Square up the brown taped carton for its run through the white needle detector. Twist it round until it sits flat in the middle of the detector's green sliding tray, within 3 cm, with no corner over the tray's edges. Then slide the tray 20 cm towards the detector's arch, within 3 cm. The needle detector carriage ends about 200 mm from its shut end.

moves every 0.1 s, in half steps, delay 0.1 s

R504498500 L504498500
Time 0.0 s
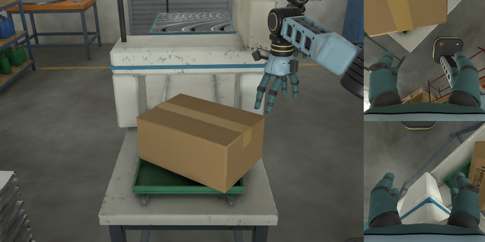C527 R595603575500600500427500431112t519434631i519566631m481566631r481434631e672544583 L565606490500600500573500569112t519566631i519434631m481434631r481566631e592563420

L499502508500486500500
L492508523500462500500
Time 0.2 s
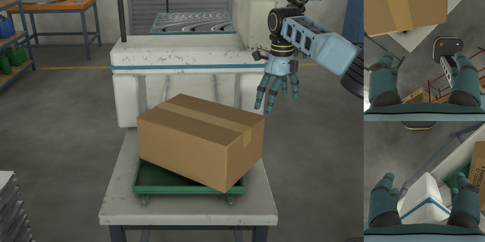C527 R595603575500600500427500431112t519434631i519566631m481566631r481434631e672544584 L565606490500600500573500569112t519566631i519434631m481434631r481566631e592563420

L482514540500434500500
L477518551500416500500e452510543
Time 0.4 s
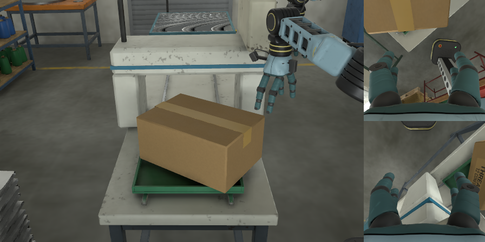C527 R596603574500600500427500431112t519434631i519566631m481566631r481434631e672544583 L564607493500600500563500578112t519566631i519434631m481434631r481566631e590564421

L474520557500404502500e467470548
L474520561500400502500e480436554
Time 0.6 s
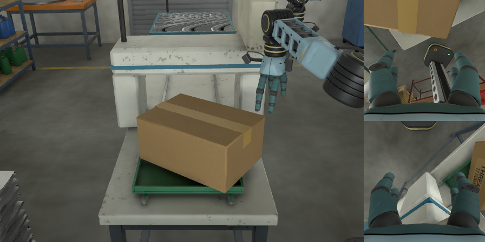C527 R595603575500600500427500431112t519434631i519566631m481566631r481434631e672544583 L561609497501600500540500591112t519566631i519434631m481434631r481566631e585566425

L474518563500400502500e482432560
L474520563502400502500
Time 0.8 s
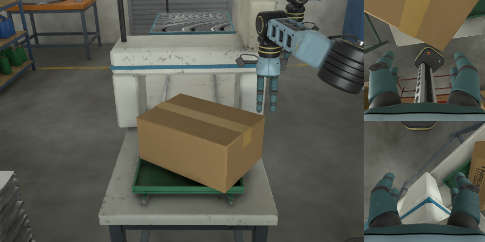C527 R595603575500600500427500431112t519434631i519566631m481566631r481434631e672544583 L558611502500600499511501599112t519566631i519434631m481434631r481566631e583561429

L474520563507402505500
R502500500 L474520561511402509500
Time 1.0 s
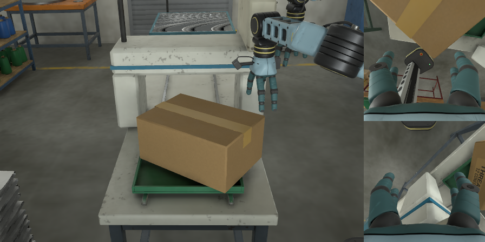C527 R596603575500600500427500431112t519434631i519566631m481566631r481434631e672544583 L556612508500600499480501598112t519566631i519434631m481434631r481566631e582555435

L476520561515402512500
L476518559518402514500
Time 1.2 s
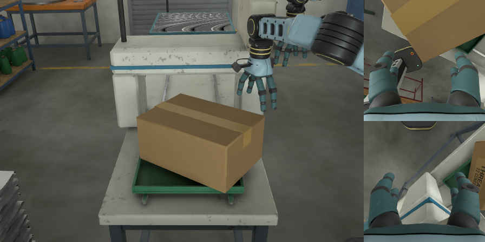C527 R595603575500600500427500431112t519434631i519566631m481566631r481434631e672544583 L553615513498600502453497588112t519566631i519434631m481434631r481566631e581550440

L476518559518402516500
L474518559518402516500
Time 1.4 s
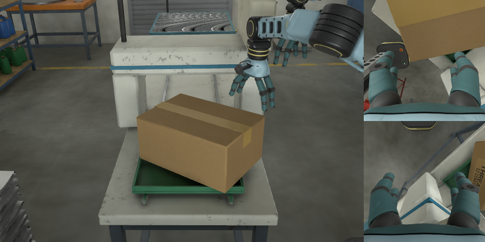C527 R595603575500600500427500431112t519434631i519566631m481566631r481434631e672544583 L551616518493600505429491570112t519566631i519434631m481434631r481566631e581547444

L476518555518408514500
L481516548515422512500e494484555
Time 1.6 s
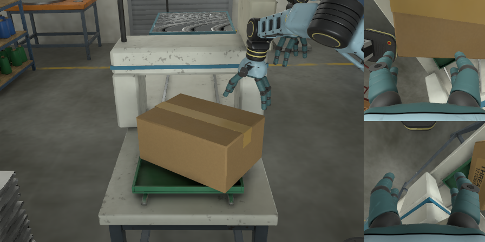C527 R595603575500600500427500431112t519434631i519566631m481566631r481434631e672544583 L548618524486599506412485546112t519566631i519434631m481434631r481566631e581543449

L487510533511444509500e490498537
Le492506519
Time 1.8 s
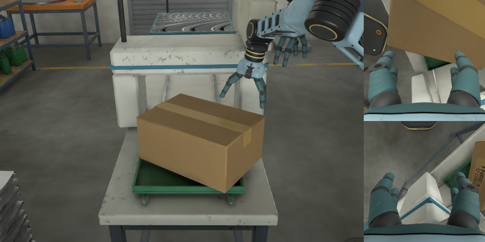C527 R595603575500600500427500431112t519434631i519566631m481566631r481434631e672544583 L546620528482598506405481524112t519566631i519434631m481434631r481566631e581541455

hold
L502496502
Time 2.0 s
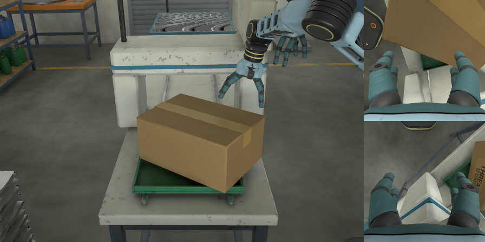C527 R595603575500600500427500431112t519434631i519566631m481566631r481434631e672544583 L546620529480598506403479515112t519566631i519434631m481434631r481566631e580541457

hold
hold
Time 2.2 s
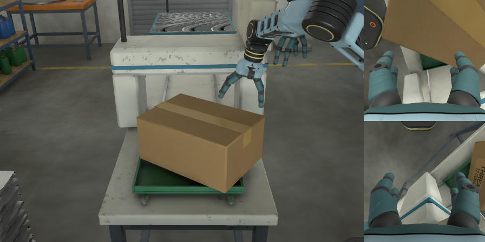C527 R595603574500600500427500431112t519434631i519566631m481566631r481434631e672545583 L546620529480598507403479515112t519566631i519434631m481434631r481566631e580541457

L502514500
L502538500500498500500
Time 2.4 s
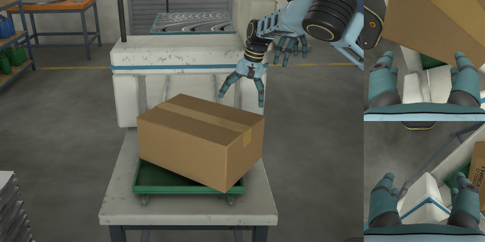C527 R595603575500600500427500431112t519434631i519566631m481566631r481434631e672545583 L546620529480598507403479515112t519566631i519434631m481434631r481566631e581541457

L502558498
L500564496
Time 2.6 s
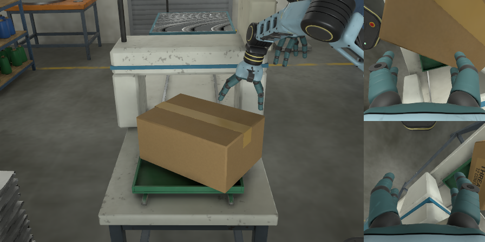C527 R595603575500600500427500431112t519434631i519566631m481566631r481434631e672545583 L545624529480598507403479515112t519566631i519434631m481434631r481566631e580542458

L499560494
L497554492
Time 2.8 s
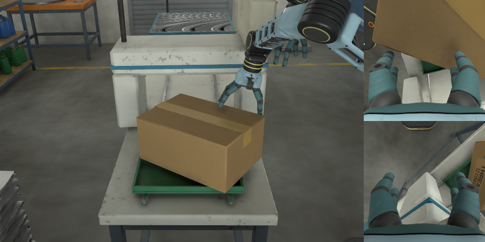C527 R595603575500600500427500431112t519434631i519566631m481566631r481434631e672545583 L545628529480598506403479514112t519566631i519434631m481434631r481566631e579543459

L501544490500504502500
L501534488500510498500
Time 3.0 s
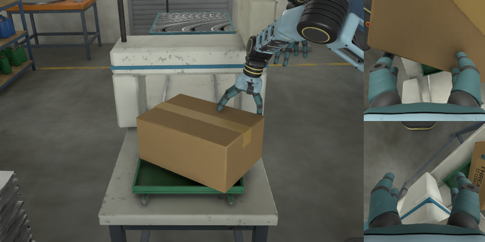C527 R596603575500600500427500431112t519434631i519566631m481566631r481434631e672544583 L545632529478597507404478514112t518569630i519434631m481434631r481568630e578543460

L498522484499516494500t500494503r500495502
L498516482499522490500t500490504r500491504
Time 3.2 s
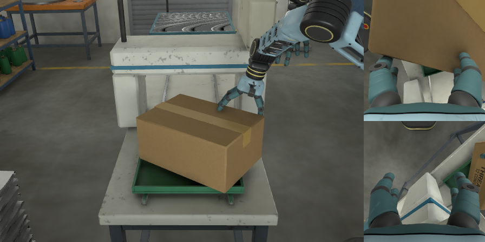C527 R597602575500600500427500431112t519434631i519566631m481566631r481434631e672545583 L546634528475596508405474518112t518573628i519434631m481434631r481573628e578543460

L500516480497526488500t500489505r500489505
L504520477497532488500t500488505r500488505
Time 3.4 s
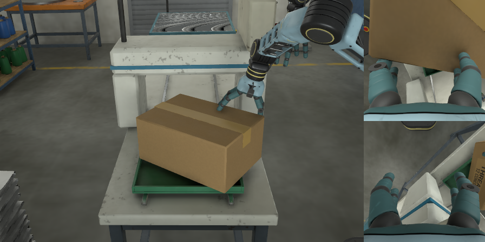C527 R596603575500600500427500431112t519434631i519566631m481566631r481434631e671545583 L546634527475596510406473523112t519573628i519433631m481434631r481573628e578544458

L505520473497538488500t499487505r500487505
L505520471497544488500t498485506r500486505
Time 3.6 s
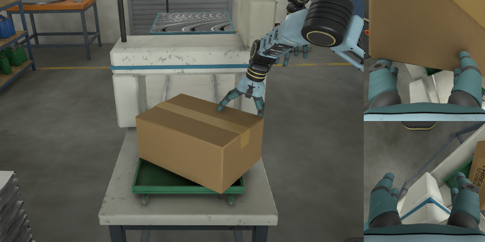C527 R596603575500600500427500431112t519434631i519566631m481566631r481434631e671545583 L546634526476596511408473529112t521573628i519434631m481434631r481573628e578545456

L505520469495546488500t498484507r500484506
L507520469495548488500t497483507r500483506
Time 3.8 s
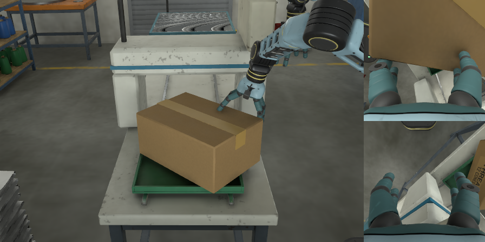C527 R596603575500600500427500431112t519434631i519566631m481566631r481434631e671545583 L546634524477596514412473539112t521572628i519434631m481434631r481572628e578546452

L507522469495550488500t497481507r500482506
L505522467493550489500t496480507r500481507
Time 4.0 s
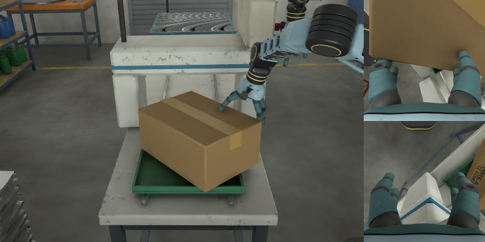C527 R596603575500600500427500431112t519434631i519566631m481566631r481434631e671545583 L546633522478596516417473549112t521572628i519434631m481434631r481572629e579548448

L503522468493550489500t496479507r500481507
L503520468491548489500t496478507r500480507
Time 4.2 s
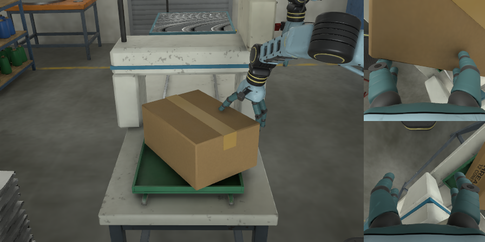C527 R596603575500600500427500431112t519434631i519566631m481566631r481434631e672545583 L546634520480596519424473559112t520571629i519433631m481434631r481571629e579551443

L503520470493546489500t497478507r500480507
L505520469491544491500t497477507i500502501r500479507
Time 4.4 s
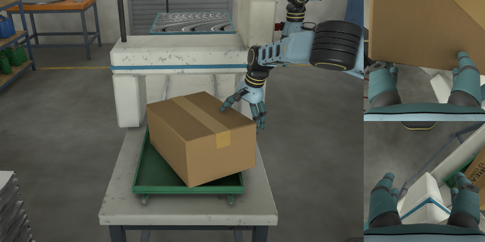C527 R596603575500600500427500431112t519434631i519566631m481566631r481434631e672545583 L546634519483596521432473568112t519571629i519433631m481434631r481570629e579554440

L505520469491540491500t497476507r500477507
L505520469489538491500t497475507
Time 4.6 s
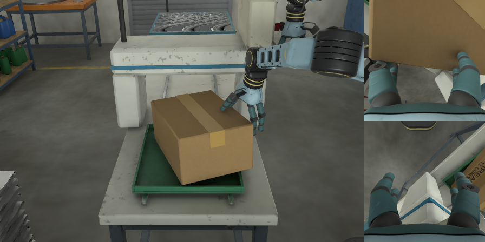C527 R596603575500600500427500431112t519434631i519566631m481566631r481434631e672545583 L545634517485596523440473575112t519571629i519433631m481434631r481571629e579557437

L507520473491534491500t497475507r500475507
L508520477489530491500t497475507
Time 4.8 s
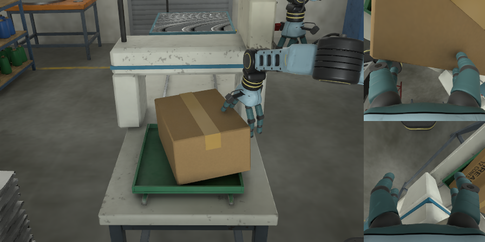C527 R595603574500600500427500431112t519434631i519566631m481566631r481434631e672545583 L544634516487596524445472579112t518569630i519434631m481434631r481571629e580560434

L508520481487524491500r500474507
Lt497475506r500474507
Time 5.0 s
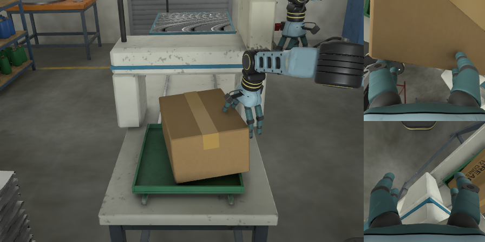C527 R596603575500600500427500431112t519434631i519566631m481566631r481434631e672545583 L544633515488596526450472582112t518568630i519432631m481434631r481569630e580562432

Lr500474507
Lt498475506i500504501r500473507
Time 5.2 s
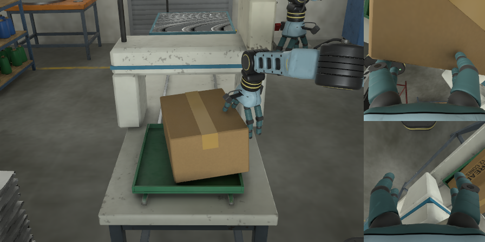C527 R596603575500600500427500431112t519434631i519566631m481566631r481434631e672545583 L544633515489596526452472583112t518567631i519432630m481434631r481569630e580563432

hold
Li500505502r500473507
L512506485i500506502r500472507
L516484484t498475506
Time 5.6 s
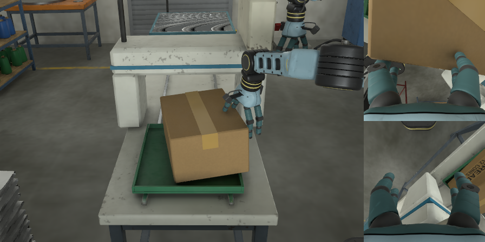C527 R596603575500600500427500431112t519434631i519566631m481566631r481434631e672545583 L544633515489596527452471583112t518567631i519431630m481434631r481568630e580563432

L525474489483520496500i500507503
L534478496482530502500
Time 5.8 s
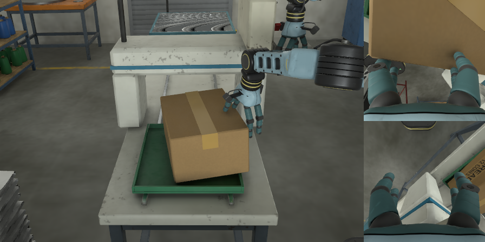C527 R596603575500600500427500431112t519434631i519566631m481566631r481434631e672545583 L544633515490596526452472583112t518565631i519432630m481434631r481567631e581562432

L539492504483538506500t499489502r500486502
L539502512483542508500t500497501i500498500r500510498
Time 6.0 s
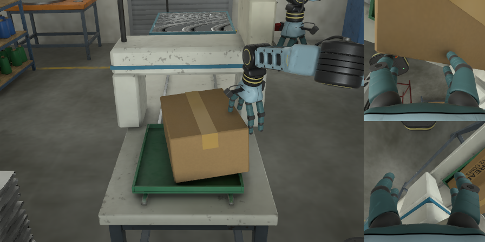C527 R595603575500600500427500431112t519434631i519566631m481566631r481434631e672545583 L547630514491597523459475588097t517550636i519437632m481434631r481546636e581561432

L538512518483542510500t500503500i500496499r500521495
L534522521481540510500t499506499r500521495
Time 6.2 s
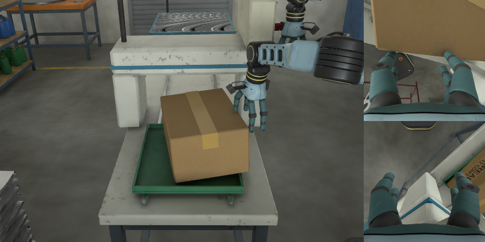C527 R595602574500600500427500431112t519434631i519566631m481566631r481434631e672545583 L549629515490597520470478593094t518548636i519438633m481434631r481544637e581559434

L529536523477538508500t499508498i500498499r500514496
L519544526473534507500t500512496
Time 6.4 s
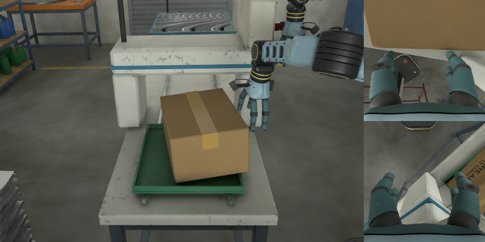C527 R596603574500600500427500431112t519434631i519566631m481566631r481434631e672545583 L552631516489598516482482597100t518551636i519435632m481434631r481559634e580556437

L506546523474528505500t501512496
L494542517478522504500t501509497r500502499
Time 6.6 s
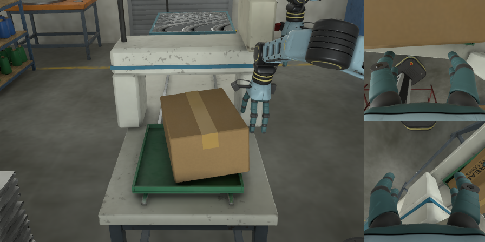C527 R595603575500600500427500431112t519434631i519566631m481566631r481434631e672545583 L554634518488599511490487599105t517555635i519434632m481434631r481564632e578553444

L479530506486514503500
L469516495
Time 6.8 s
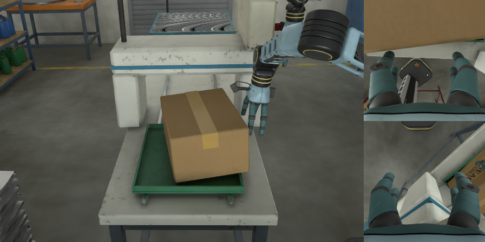C527 R595603575500600500427500431112t519434631i519566631m481566631r481434631e672545583 L553639520487599503500497600112t518564632i519434631m481434631r481565632e576551451

L461504488
L456500486
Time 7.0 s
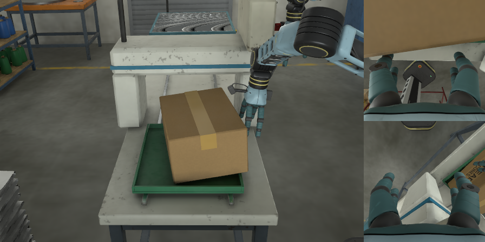C527 R596603575500600500427500431112t519434631i519566631m481566631r481434631e672545583 L551641520487599500502500600112t518565631i519432631m481434631r481566631e575551454

L454500487i500503501
L456498486
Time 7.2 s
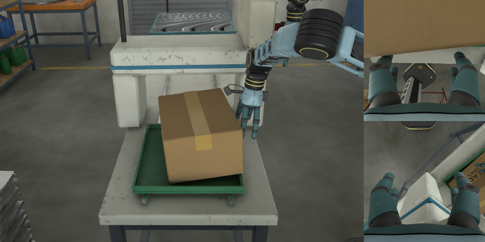C527 R596603574500600500427500431112t519434631i519566631m481566631r481434631e672545583 L548641519486599500502500600112t518565631i519432630m481434631r481566631e575552454

L457498488i500504501
L459498488
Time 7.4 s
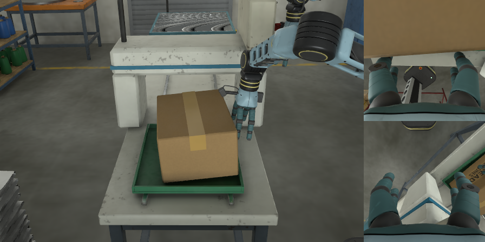C527 R595603574500600500427500431112t519434631i519566631m481566631r481434631e672545583 L545641518487599500502500600112t518565631i519432630m481434631r481566631e574553453

L467498491i500503501
L479498494
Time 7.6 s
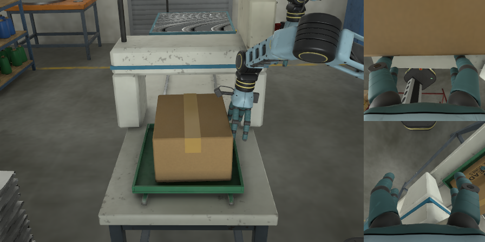C527 R596603575500600500427500431112t519434631i519566631m481566631r481434631e672545583 L541641517487599500502500600112t518565631i519433631m481434631r481566631e574553453

Lt501501500
Li500503501
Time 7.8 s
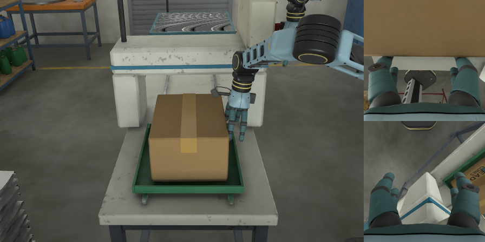C527 R596603574500600500427500431112t519434631i519566631m481566631r481434631e672545583 L538641516487599500502500600112t518566631i519433631m481434631r481566631e574554453

hold
hold
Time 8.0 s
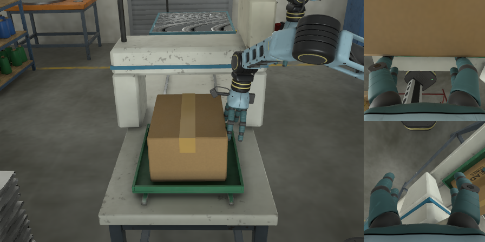C527 R595603575500600500427500431112t519434631i519566631m481566631r481434631e672545583 L538641516486599500503500600112t518566631i519434631m481434631r481566631e574554453

hold
L504496498
L518498482494500501500i500502501
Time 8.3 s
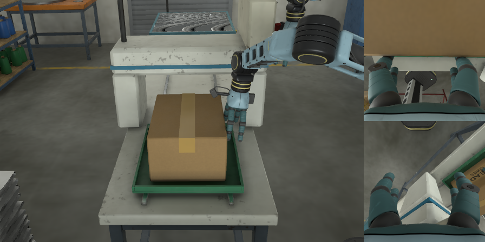C527 R595603575500600500427500431112t519434631i519566631m481566631r481434631e672545583 L538641516486599500503500600112t518566631i519434631m481434631r481566631e574554453

L532498460488500499500t501500499
L539500432481500496500i500500501
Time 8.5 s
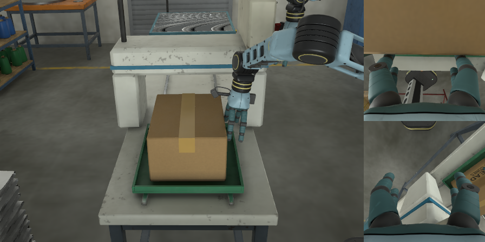C527 R595603575500600500427500431112t519434631i519566631m481566631r481434631e672545583 L538641516486599500503501600112t519567631i519435631m481434631r481566631e574554452

L536502406477498494500i500498500
L524506387473498495500t499500500i500498499
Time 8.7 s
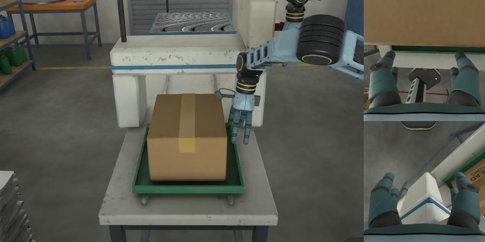C527 R595603575500600500427500431112t519434631i519566631m481566631r481434631e672545583 L541641511487599495503506600112t519566631i519436632m481434631r481566631e575553449

L513508378471498495500
L505510373471498493500
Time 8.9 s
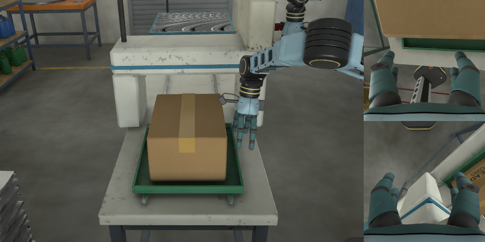C527 R596603574500600500427500431112t519434631i519566631m481566631r481434631e672545583 L544642501488599488503513599112t519566630i519434632m481434631r481566631e577554444

L503512373469498493500
L501514373469498493500
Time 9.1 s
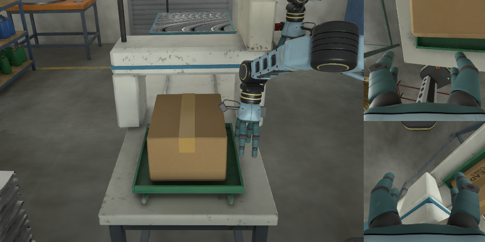C527 R595603574500600500427500431112t519434631i519566631m481566631r481434631e672545583 L544643490490597480502521598112t518566631i519434631m481434631r481566631e579554440

L501520375469498495500
L498534384473498495500
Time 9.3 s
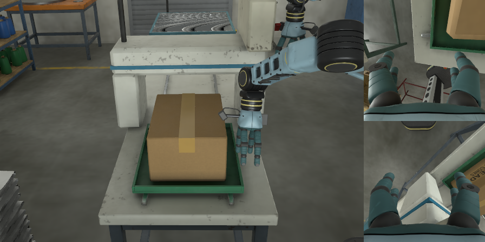C527 R595603575500600500427500431112t519434631i519566631m481566631r481434631e672545583 L544645476493595469503531595112t518566631i519434631m481434631r481566631e581553437

L495552396477498496500
L493570414
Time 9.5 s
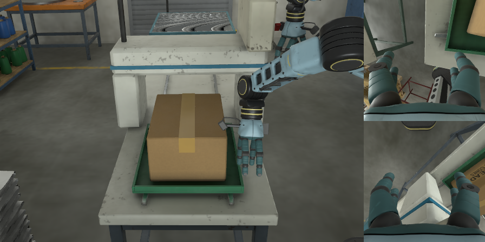C527 R596603575500600500427500431112t519434631i519566631m481566631r481434631e672545583 L543648466495592462503538593112t518566631i519434631m481434631r481566631e583552436

L491582433492500499500
L493578452
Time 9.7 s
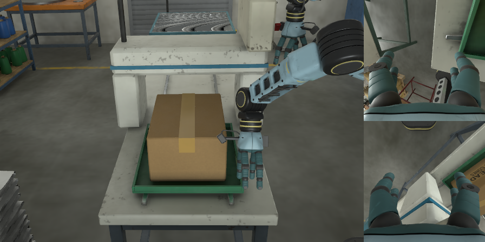C527 R595603575500600500427500431112t519434631i519566631m481566631r481434631e672545583 L542654459496591459502541591112t518566631i519434631m481434631r481566631e582554436

L495566470
L499540486
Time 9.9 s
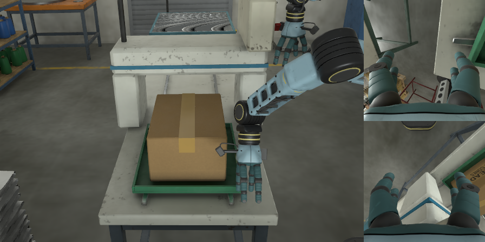C527 R595603574500600500427500431112t519434631i519566631m481566631r481434631e672545583 L541661455496591458503542591112t518566631i519434631m481434631r481566631e580558435

L501518494
hold
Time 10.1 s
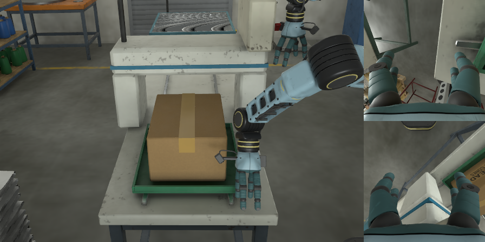C527 R595603574500600500427500431112t519434631i519566631m481566631r481434631e672545583 L541665454496590458503542590112t518566631i519434631m481434631r481566631e579561435

hold
hold
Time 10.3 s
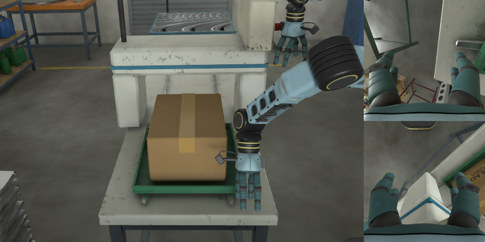C527 R595603575500600500427500431112t519434631i519566631m481566631r481434631e672545584 L541665454496590458503543590112t518566631i519434631m481434631r481566631e579562435

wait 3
L504496502
hold
hold
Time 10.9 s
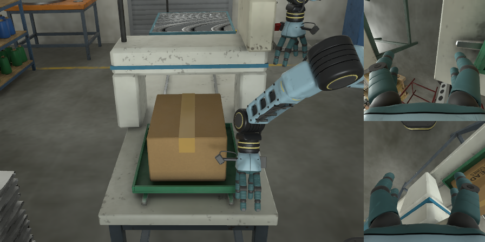C527 R595603575500600500427500431112t519434631i519566631m481566631r481434631e672545583 L541665454495590458503542591112t518566631i519434631m481434631r481566631e579561435

hold
L503498514
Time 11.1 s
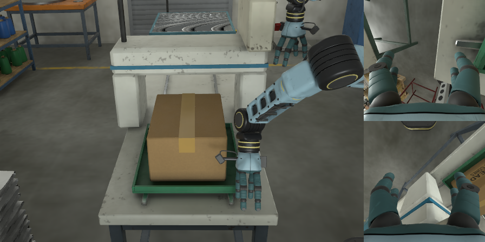C527 R595603575500600500427500431112t519434631i519566631m481566631r481434631e672545583 L541665454495590458503542590112t518566631i519434631m481434631r481566631e579561435

L505498528
L504498538e488526503
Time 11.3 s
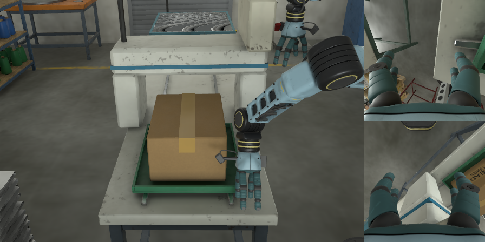C527 R595603575500600500427500431112t519434631i519566631m481566631r481434631e672545583 L541665455495590458503542590112t518566631i519434631m481434631r481566631e579562435

L504498542e486528505
L503498550e483536510
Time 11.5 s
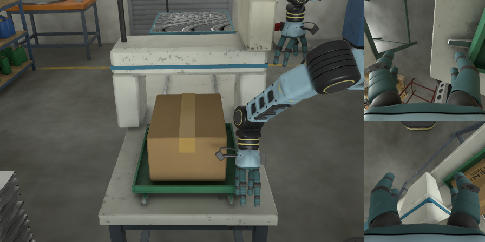C527 R595603575500600500427500431112t519434631i519566631m481566631r481434631e672545583 L541665458496590457503543590112t518566631i519434631m481434631r481566631e578564435

L504498562
L504498576t501506498
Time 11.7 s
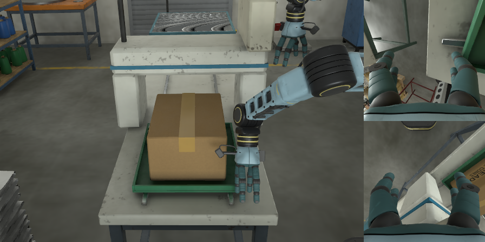C527 R595603574500600500427500431112t519434631i519566631m481566631r481434631e672544583 L541665461496590457503543590111t518561633i519434631m481434631r481566631e577566436

L503498588t501508498
L504498594t501508497
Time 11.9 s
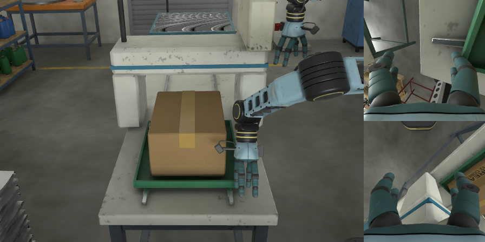C527 R595603574500600500427500431112t519434631i519566631m481566631r481434631e672544583 L542665467496590457502543590111t518561633i519434631m481434631r481566631e575569437

L504500600t501509497
L505500602
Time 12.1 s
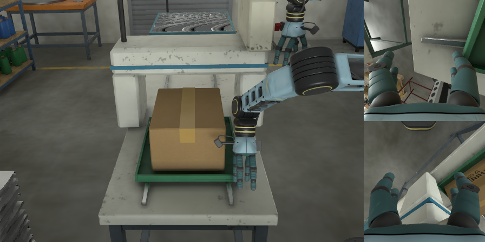C527 R595603575500600500427500431112t519434631i519566631m481566631r481434631e672544584 L542665477495590457503543590112t519563633i519434631m481434631r481566631e572569444

L504500600t500508496
L506500600t500507497
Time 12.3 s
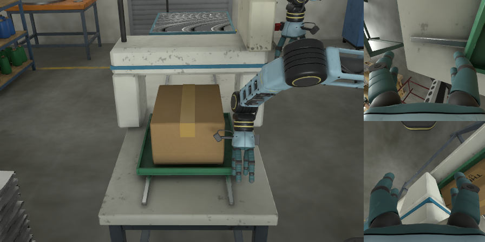C527 R595603575500600500427500431112t519434631i519566631m481566631r481434631e672544584 L542665483495590457503544590112t519565632i519434631m481434631r481566631e569567453

L506498596t500506497
L505498588
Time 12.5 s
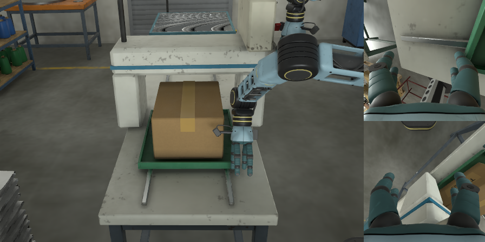C527 R595603575500600500427500431112t519434631i519566631m481566631r481434631e672544583 L542665494496590457502543590112t519567631i519434631m481434631r481566631e567566461

L506498576
L506498558
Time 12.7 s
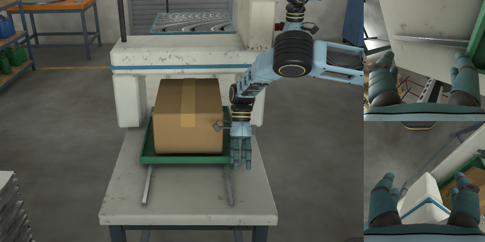C527 R595603575500600500427500431112t519434631i519566631m481566631r481434631e672544583 L542665502496590457503543590112t519568631i519434631m481434631r481566631e567566468

L504498542
L502498524t500503498
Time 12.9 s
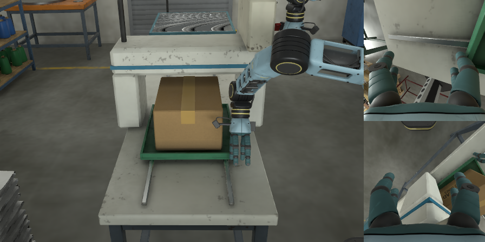C527 R595603575500600500427500431112t519434631i519566631m481566631r481434631e672544583 L543665506496590457503543590112t519568630i519434631m481434631r481566631e566567473

Lt500502499
hold
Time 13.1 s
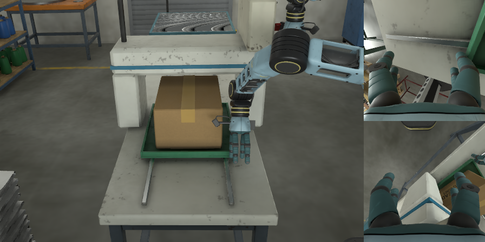C527 R595603575500600500427500431112t519434631i519566631m481566631r481434631e672544583 L543665508496590457503543590112t519568630i519434631m481434631r481566631e567567476

hold
L501484476t500502499
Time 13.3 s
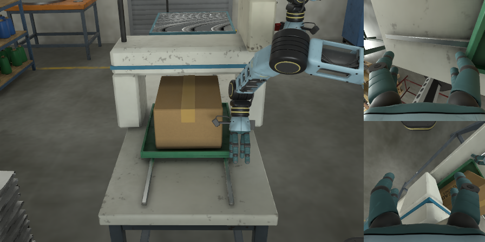C527 R595603574500600500427500431112t519434631i519566631m481566631r481434631e672544583 L543665509496590457503543590112t519567630i519434631m481434631r481566631e567567476

L501468452
L501446432t500499500
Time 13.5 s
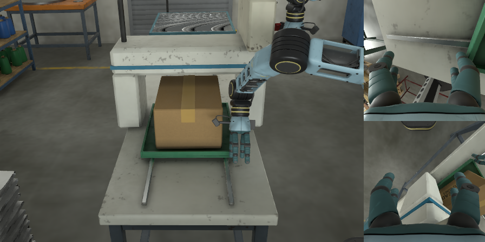C527 R595603575500600500427500431112t519434631i519566631m481566631r481434631e672544583 L543665508496590458503543590112t519569630i519434631m481434631r481566631e567567475

L502430427t500497501e514476406
L501422436
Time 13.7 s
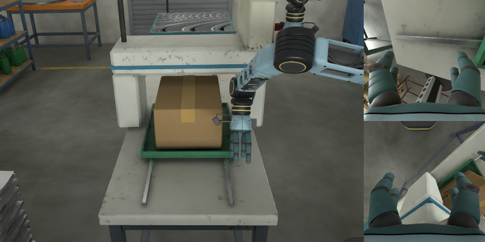C527 R595603575500600500427500431112t519434631i519566631m481566631r481434631e672544583 L542659501495591458503542591112t519568630i519434631m481434631r481566631e567564468

L503426449t500498501
L503448470
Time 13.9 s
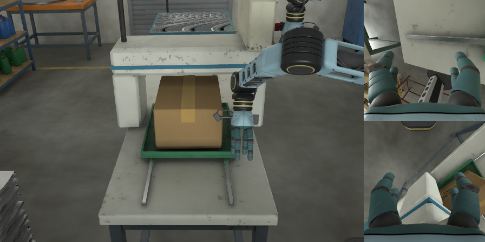C527 R595603574500600500427500431112t519434631i519566631m481566631r481434631e672545583 L542654496495591459503541591112t519567630i519434631m481434631r481566631e569562459

L503472486
hold
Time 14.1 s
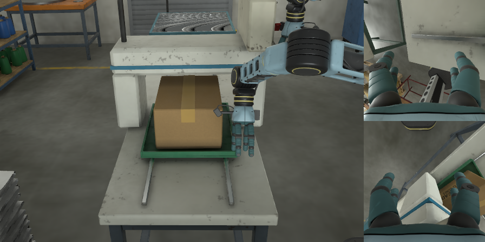C527 R595603574500600500427500431112t519434631i519566631m481566631r481434631e672545583 L542648493495591459503541591112t519566631i519434631m481434631r481566631e570561454

hold
hold
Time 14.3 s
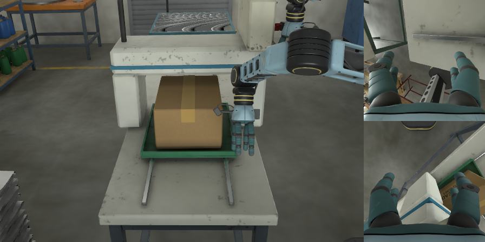C527 R595603575500600500427500431112t519434631i519566631m481566631r481434631e672545583 L542647493495591458503542591112t519566631i519434631m481434631r481566631e571561453

hold
hold
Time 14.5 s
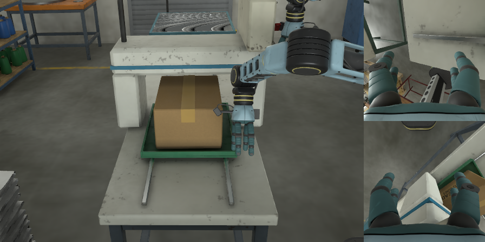C527 R595603575500600500427500431112t519434631i519566631m481566631r481434631e672545583 L542647493496591458503542591112t519566631i519434631m481434631r481566631e571561453

hold
hold
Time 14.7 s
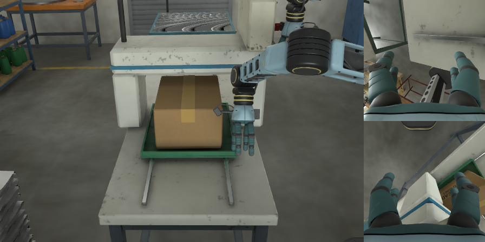C527 R595603575500600500427500431112t519434631i519566631m481566631r481434631e672545583 L542647492496590458503542591112t519566631i519434631m481434631r481566631e571561453

hold
hold
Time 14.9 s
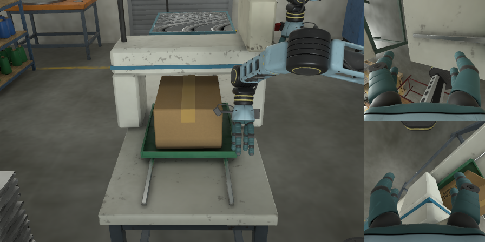C527 R595603575500600500427500431112t519434631i519566631m481566631r481434631e672545583 L542647492496590458503542590112t519566631i519434631m481434631r481566631e571561453

hold
hold
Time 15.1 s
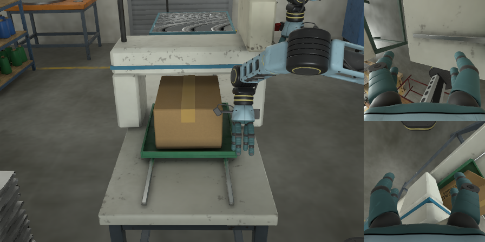C527 R595603575500600500427500431112t519434631i519566631m481566631r481434631e672545583 L542647492496590458503542590112t519566631i519434631m481434631r481566631e571561453

hold
hold
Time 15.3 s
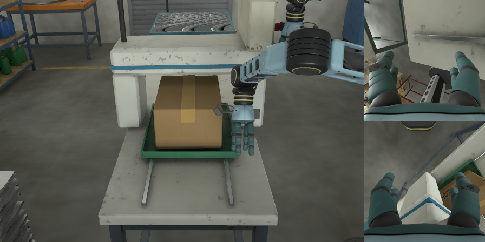C527 R595603575500600500427500431112t519434631i519566631m481566631r481434631e672545583 L542647492496590458503542590112t519566631i519434631m481434631r481566631e571561453

done
